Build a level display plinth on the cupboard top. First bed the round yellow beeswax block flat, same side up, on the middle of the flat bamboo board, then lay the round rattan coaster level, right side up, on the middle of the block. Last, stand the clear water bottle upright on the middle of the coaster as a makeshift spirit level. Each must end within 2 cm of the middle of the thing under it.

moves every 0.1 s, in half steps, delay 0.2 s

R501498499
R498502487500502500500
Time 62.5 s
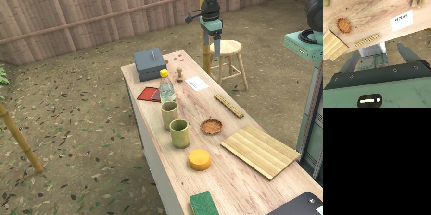C537 R537626508500600500479500598110e604515515

R494508469500504500500
R485518444500506500500
R477524423500510500500
R474530409500514500500
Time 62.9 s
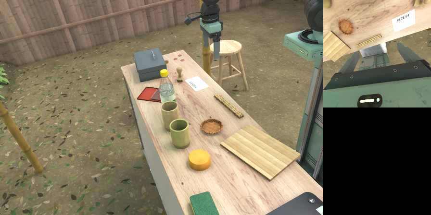C537 R536628503500600500481500598110e603515514

R472532402501518501500
R471534395500520500500
R471534395499522501500
R471534397499522501500
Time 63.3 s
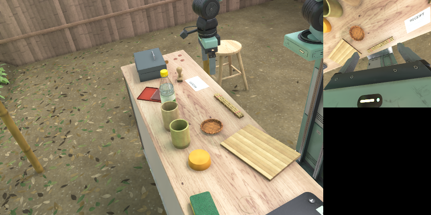C537 R530634484500600500492500600110e593520507

R471534395501522501500
R469536396501522501500
R471534397499520501500
R471534400499520501500
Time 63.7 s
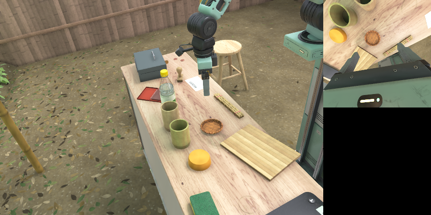C537 R523642461500600501508499600110e583528494

R471536397499520501500
R471538397500518500500
R471538400500516500500
R472538404499512501500
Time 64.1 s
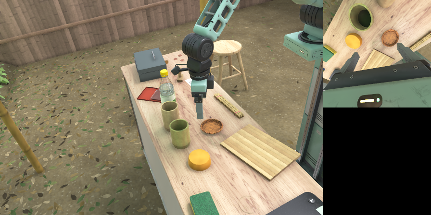C537 R517650440500600500523500597110e575540480

R475536410499508501500
R480532431
R488526455
R494516478
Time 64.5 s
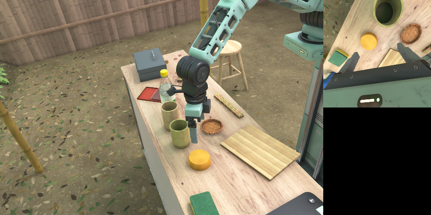C537 R511657422501600500531500595110e570555466

hold
R501500499
R501498499
hold
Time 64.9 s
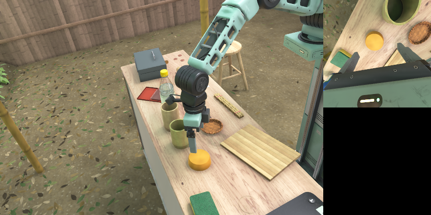C537 R509662416500600500531500595110e568561462

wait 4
R504496501
hold
hold
hold
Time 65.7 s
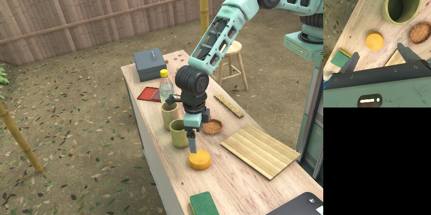C537 R509662416500600500531500595110e568561462

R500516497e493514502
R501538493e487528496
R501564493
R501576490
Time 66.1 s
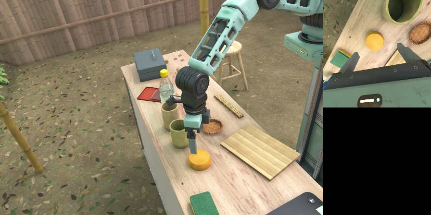C537 R509664416500600500531500595110e568562462

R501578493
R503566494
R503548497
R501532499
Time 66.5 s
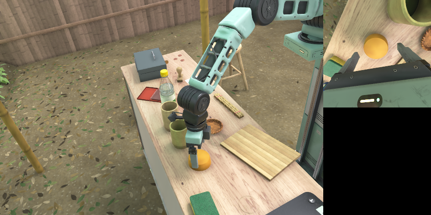C537 R509678414501600500531500595110e565572459

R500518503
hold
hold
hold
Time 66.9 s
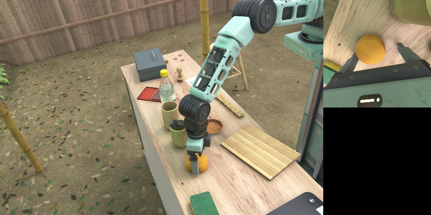C537 R509685413500600499531501595110e564578458

R497498497
R493498490
R488498486
R491498489
R496496493
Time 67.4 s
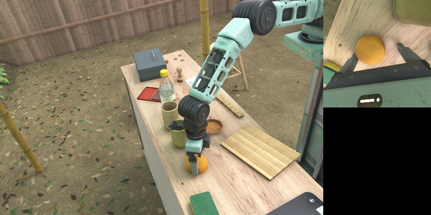C537 R508686413500600500531500595110e563580457

hold
R501498499
hold
hold
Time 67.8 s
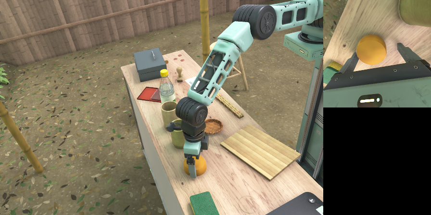C537 R507686410500600500531500595110e563582456

R500498500
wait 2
R493498493
R484498488
R490498490
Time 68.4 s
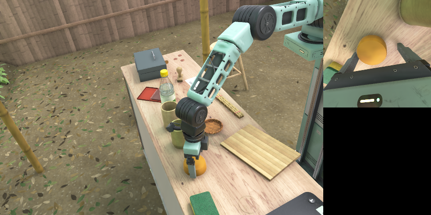C537 R506686410500600500531500595110e563583456

R497498494
hold
hold
R501498501
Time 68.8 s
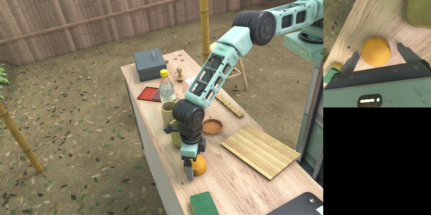C537 R504686408500600500531500595110e563587455

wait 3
R501498501501500501467
hold
R501498499500500500500
hold
hold
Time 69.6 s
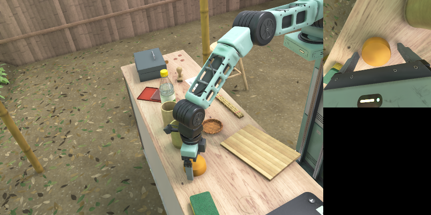C537 R504686409500600501531500595110e563587455

R501498501500500500497
hold
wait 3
R506480500
R513462501
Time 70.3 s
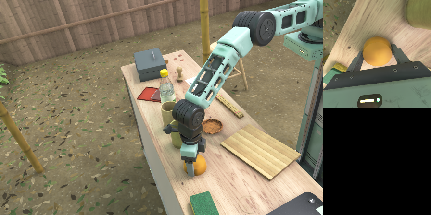C537 R504686408500600500531500595078e563587455

R531446505
R554444510
R575448514
R589462516
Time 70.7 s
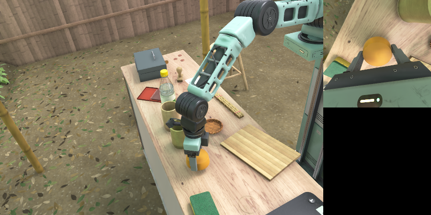C537 R508678409500600500531500595078e565579456

R598472519
R601482519
R604488519e540436508
R602492520
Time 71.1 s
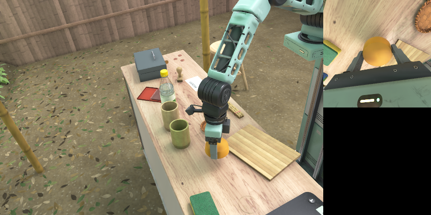C537 R524672412500600500531500595078e572559457

R602496520
R599498518
R592504516
R578508514
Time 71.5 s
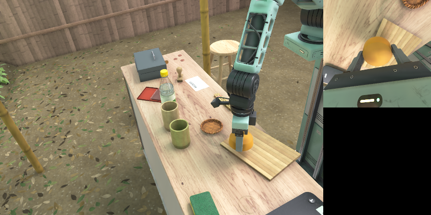C537 R548670417500600500531500595078e581546458

R554514510
R533516506
R513510504
R507502501
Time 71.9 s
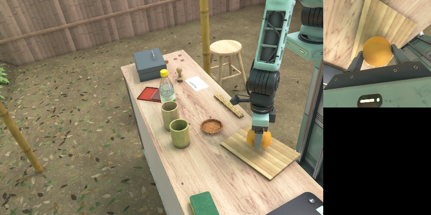C537 R562673419500600500531500595078e588541456

R503498500
hold
R500500500
R499512501
R499524501
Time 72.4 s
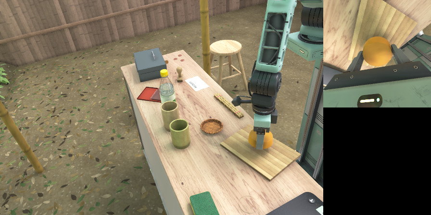C537 R563674420500600500531500595078e589542455

R499532501
R500530500
R501526501
R500516500
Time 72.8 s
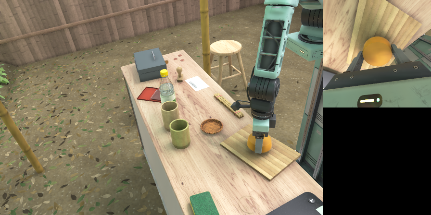C537 R563680420500600500531499595078e587545453

R500508500
hold
hold
R501500501500500500532
hold
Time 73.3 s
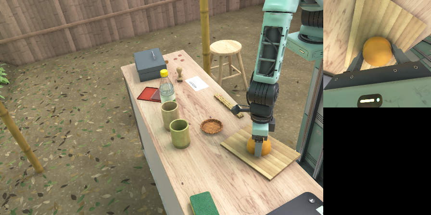C537 R562683420500600500531500595078e585548451

hold
hold
hold
hold
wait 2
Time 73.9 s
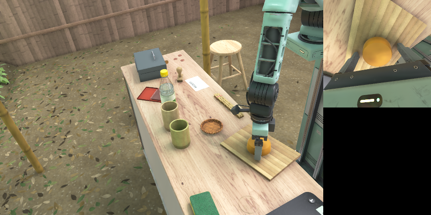C537 R562683420500600500531500595110e585548451

R500480500
R497460500
R487440505
R475432512
R451436519
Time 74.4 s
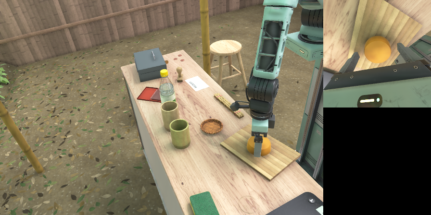C537 R562678420500600500531500595110e586546453

R431452528
R416470539
R416482547e460508548
R424490560e460508550
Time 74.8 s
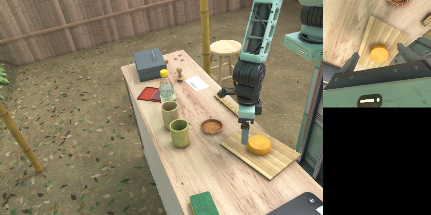C537 R552667424500600500531500595110e585539462

R435490571e469502553
R451490583
R461490590
R472496584
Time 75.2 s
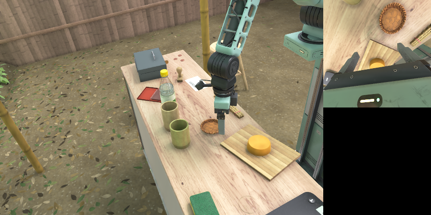C537 R534664438501600500531500595110e577541472

R478504573
R487510548
R494514530
R499510513
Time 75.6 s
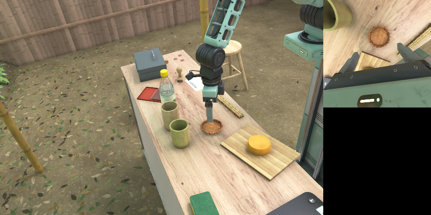C537 R528664453500600500531500595110e574539483

hold
hold
R501498499
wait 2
R503498500
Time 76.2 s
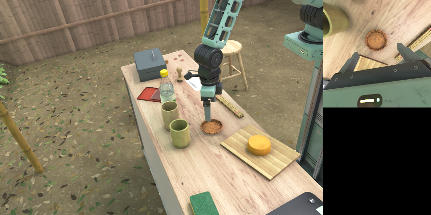C537 R527666458500600500531500595110e573540485

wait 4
R503514497
R503534497
R503554497
R501566499
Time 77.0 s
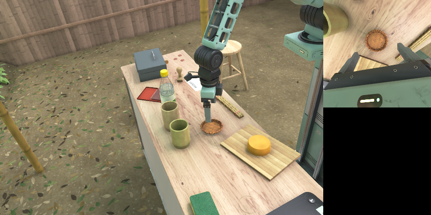C537 R527668457500600500531500595110e572541484

R501562499
R503552500
R503538500
R503528500
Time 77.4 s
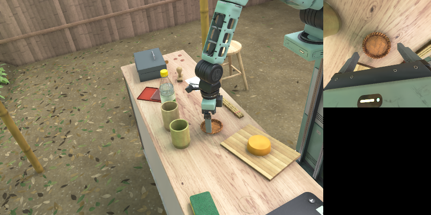C537 R527681457500600500531500595110e567550481

R501514499
hold
hold
hold
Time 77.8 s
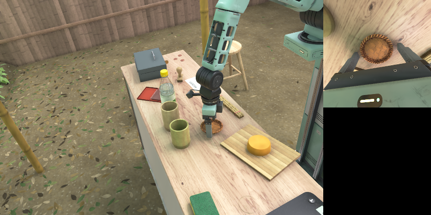C537 R527687457500600500531500595110e564554479

R503498500499500501496
hold
hold
hold
R501496501500500500496
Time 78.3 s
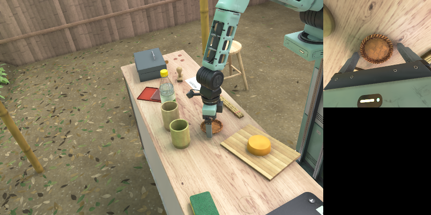C537 R527687457500600500531500595106e564554479

hold
R503498500500500500496
hold
R501498499501500501496
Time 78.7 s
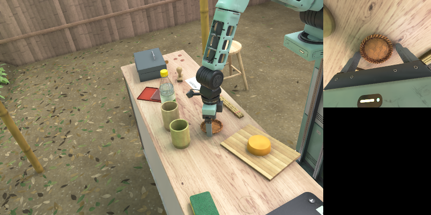C537 R527686457500600500531500595102e564554480

hold
R501498499500500500496
hold
R503498500500500500496
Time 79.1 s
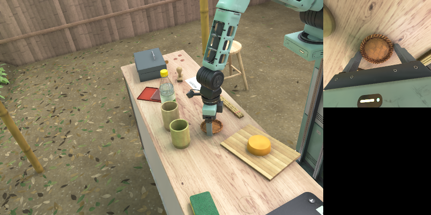C537 R527686457499600500531500595090e565554479

hold
R501498501500500500496
hold
R501498499500500500496
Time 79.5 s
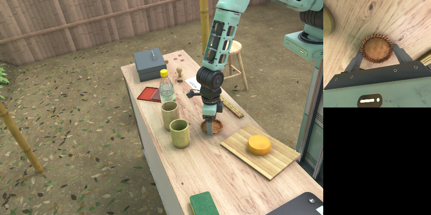C537 R527686457500600500531500595086e564554479

R501498499
hold
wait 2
R504480498500500500508
R510458493
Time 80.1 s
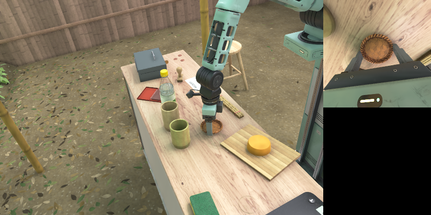C537 R527686457500600500531500595086e564554479

R524440478
R539436462
R554440444e548452476
R565450435e547458468
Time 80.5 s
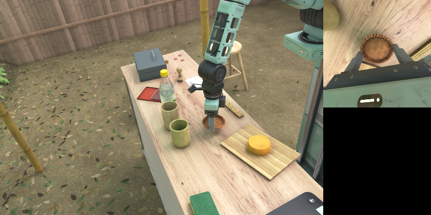C537 R530678454500600500531500595086e568548479

R572462428e549466461
R576470423e549474455
R576478423e548482452
R575480425e547484454
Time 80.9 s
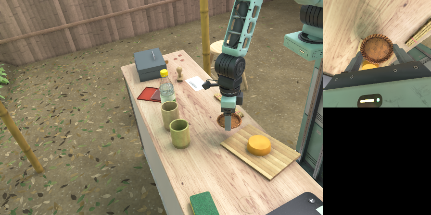C537 R544668440500600500531500595086e578539473

R571488429e541492457
R559496438e535498461
R543508458e519506468
R526514475e507510479
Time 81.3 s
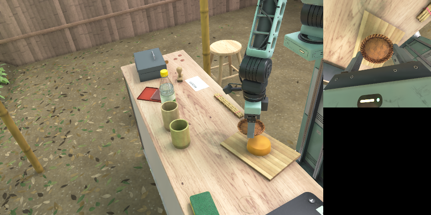C537 R557665426500600500531500595086e588536463

R513510490
R504502496
hold
hold
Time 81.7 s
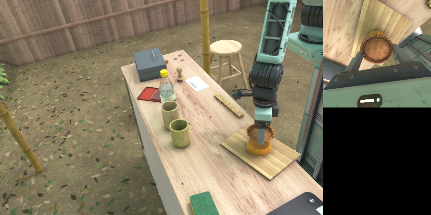C537 R563667420500600500531500595086e591537458

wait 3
R499500501
hold
hold
R503498500
hold
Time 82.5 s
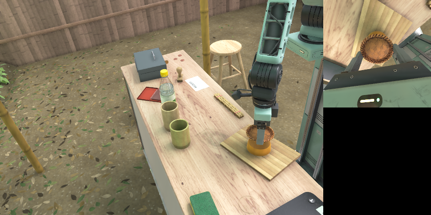C537 R563667420500600500531500595086e591538458

R503506500
R503520500
R503530500
R503532500
R503528500
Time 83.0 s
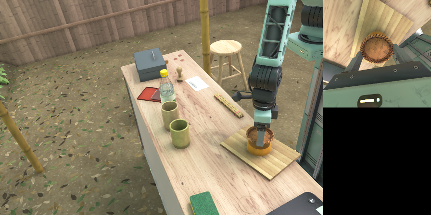C537 R563669420500600500531500595086e590539457

R501522501
R501512501
hold
R503500500
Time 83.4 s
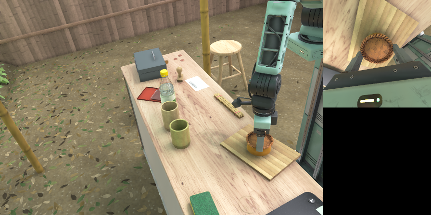C537 R563676420500600500531500595086e588543454

hold
hold
R503500500500500500524
hold
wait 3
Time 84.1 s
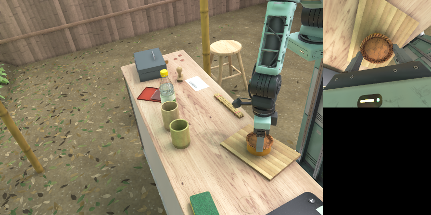C537 R563676420500600500531500595095e588543454

R500498500
hold
hold
hold
R499480504
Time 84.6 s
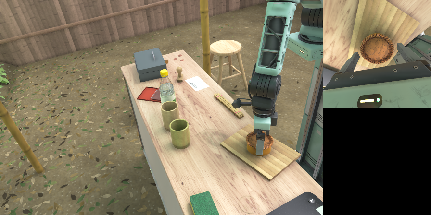C537 R563676420500600500531500595110e588543454

R495458509
R479438522
R464430535
R449430551
R440436559
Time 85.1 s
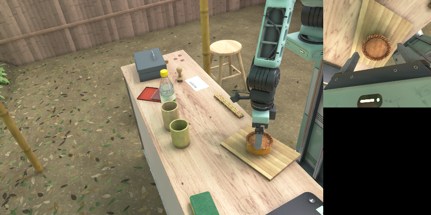C537 R561669422500600500531500595110e589538458

R434442567
R431450567
R429454568
R427454571
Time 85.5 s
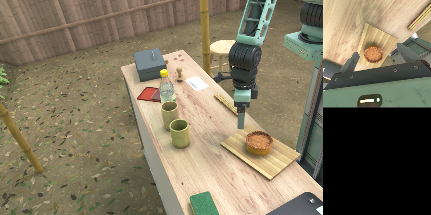C537 R549655434500600500531500595110e588531472

R427454571
R428456569
R431456569e483500547
R429454571e483502547
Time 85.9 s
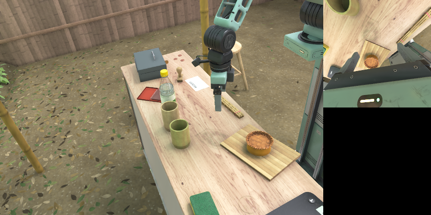C537 R533646449500600500531500595110e585529483

R427454571e481506543
R428456569
R429456568
R428454569
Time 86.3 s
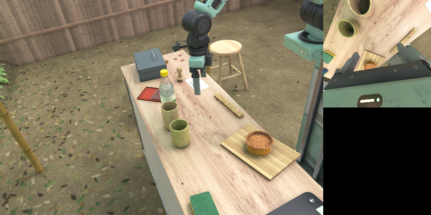C537 R517636464500600500531500595110e582529492

R429456571
R431460569
R434464567
R440472559
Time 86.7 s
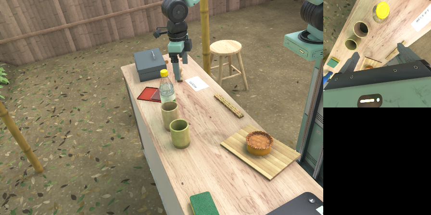C537 R502627478500600500531500595110e577533499

R457486542
R474498525
R487500510
hold
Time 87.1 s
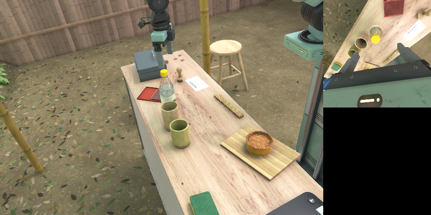C537 R489622491500600500531500595110e570539504

R501498501
hold
hold
hold
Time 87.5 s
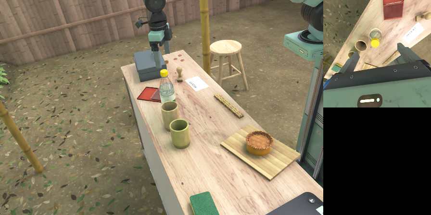C537 R487622492500600500531500595110e569541505

hold
hold
R504496496
hold
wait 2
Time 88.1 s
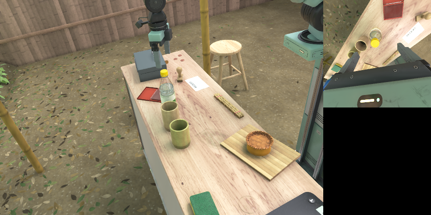C537 R487622492500600500531500595110e569541505

R498512496500500500460
R496528496500500500460
R494544494500500500460
R496554496
R498552496
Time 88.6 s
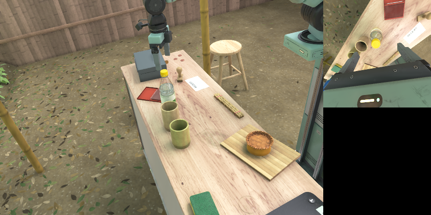C537 R487625492500600500531500595110e568542504

R500544497501500501479
R501532499
R501524499
R501512499
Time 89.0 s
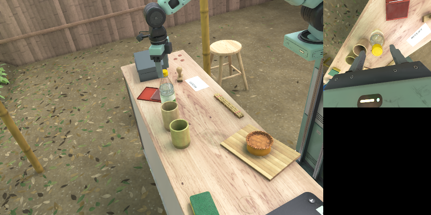C537 R486636491500600500531500595070e565547503

hold
hold
R503496500
hold
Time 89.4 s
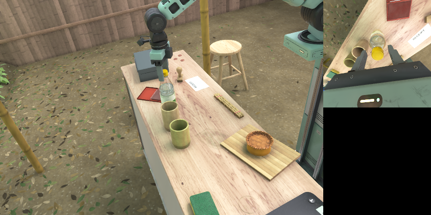C537 R486640491500600501531500595060e564548503

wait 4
R501498501
hold
hold
hold
R501498499500500500469
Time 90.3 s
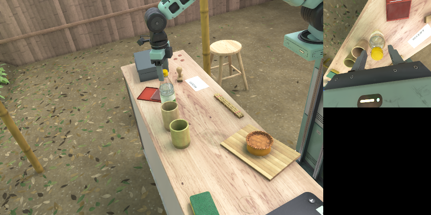C537 R485640491500600500531500595060e564548503

hold
hold
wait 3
R503496500500500500497
hold
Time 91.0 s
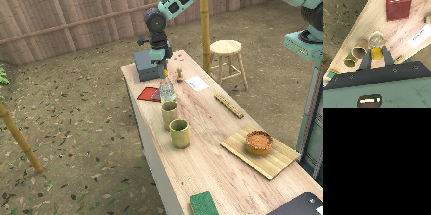C537 R485640491500600500531500595031e563548503

hold
hold
R501480499
R501460499
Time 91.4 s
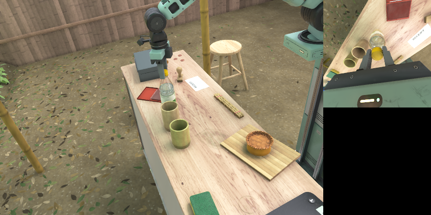C537 R485640491500600500531500595030e564548503

R501438499
R504422498
R501406499
R503396497
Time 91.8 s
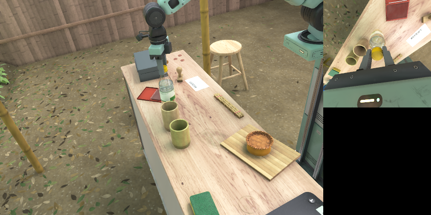C537 R485633491500600500531500595030e565546503

R506394494
R513398490
R526418478
R542442465
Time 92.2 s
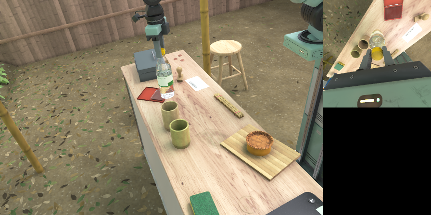C537 R486613491500600500531500595030e569540503

R558470448e545456491
R571490435
R578504428
R582510426
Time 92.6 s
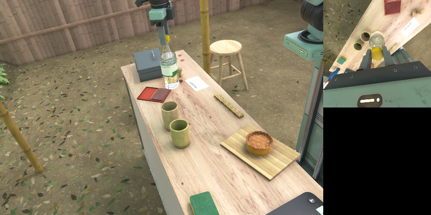C537 R494601484500600500531500595030e577532501

R583512425
R582512426
R583512425
R582512426
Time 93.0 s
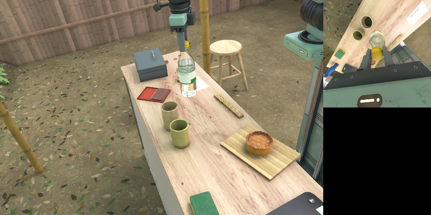C537 R510604469500600501531500595030e588524496

R585512426
R580512428
R582510426
R582512426
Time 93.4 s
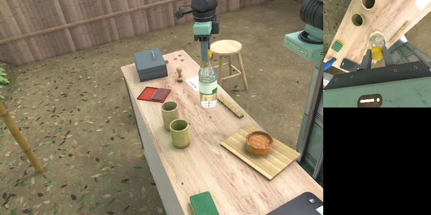C537 R527607453500600501531500595030e597519491

R583512425
R579512429
R578512430
R574514435
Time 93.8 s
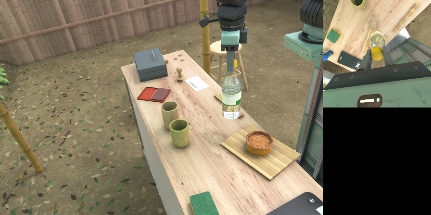C537 R544611437500600501531499595030e604516486

R561518445
R549522458
R531522474
R518520487
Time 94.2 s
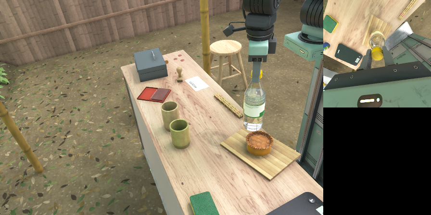C537 R559615424500600501531499595030e607516481

R507512496
hold
hold
hold
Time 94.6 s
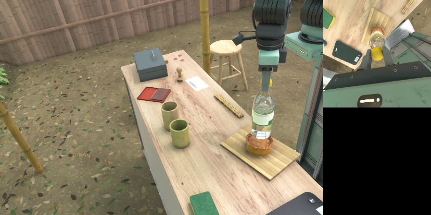C537 R563620420500600501531499595030e607517478

R503512497
R503528494
R503530497
R501522499
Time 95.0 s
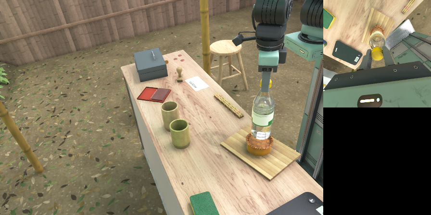C537 R563621420500600500531500595030e607518478

R503518500
R503516500
R503508500
hold
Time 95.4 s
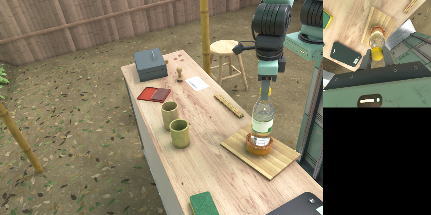C537 R563627419500600500531499595030e604520476

hold
R501500501500500500540
R501500501500500500540
R503500500500500500540
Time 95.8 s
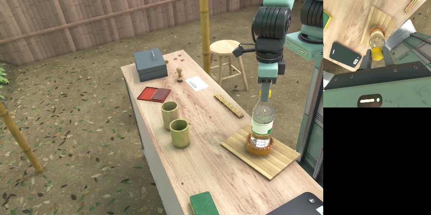C537 R563628419500600500531500595030e604520475

R503500500500500500540
R503500500500500500540
R500500500500500500520
hold
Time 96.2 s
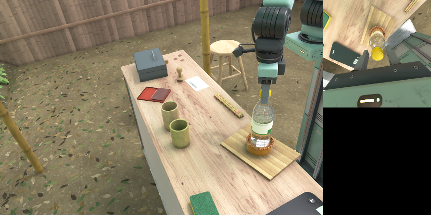C537 R563629419500600500531500595065e604520475

R503498500
hold
R503498500
R500490500
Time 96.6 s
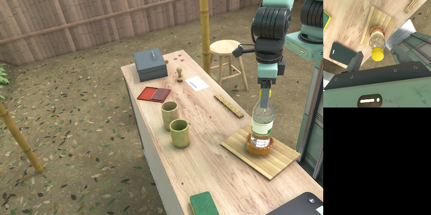C537 R563629419500600500531500595085e603520475

R500474500
R503456500
R507438498
R515432495
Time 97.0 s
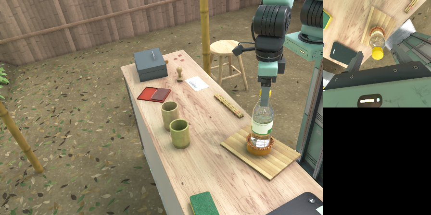C537 R563626419500600500531500595085e604519476

R528438491
R535454489
R531470491
R520486494
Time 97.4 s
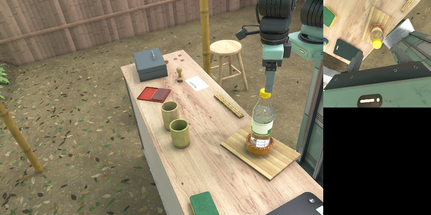C537 R566614418500600500531500595085e610516479

R511494497
hold
hold
hold
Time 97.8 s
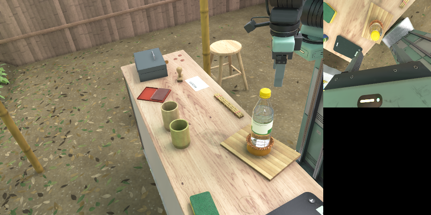C537 R570610417500600500531500595085e613514480

hold
hold
R500500500
hold
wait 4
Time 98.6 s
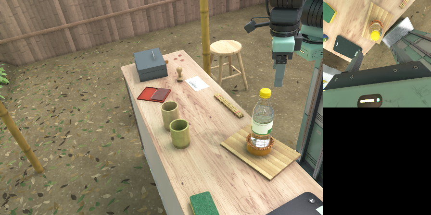C537 R570610417500600500531500595085e613514480

hold
hold
hold
hold
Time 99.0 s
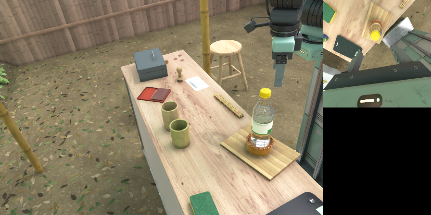C537 R570610417500600500531500595085e613514480

hold
hold
hold
hold
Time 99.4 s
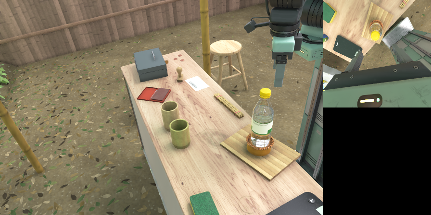C537 R570610417500600500531500595085e613514480

done
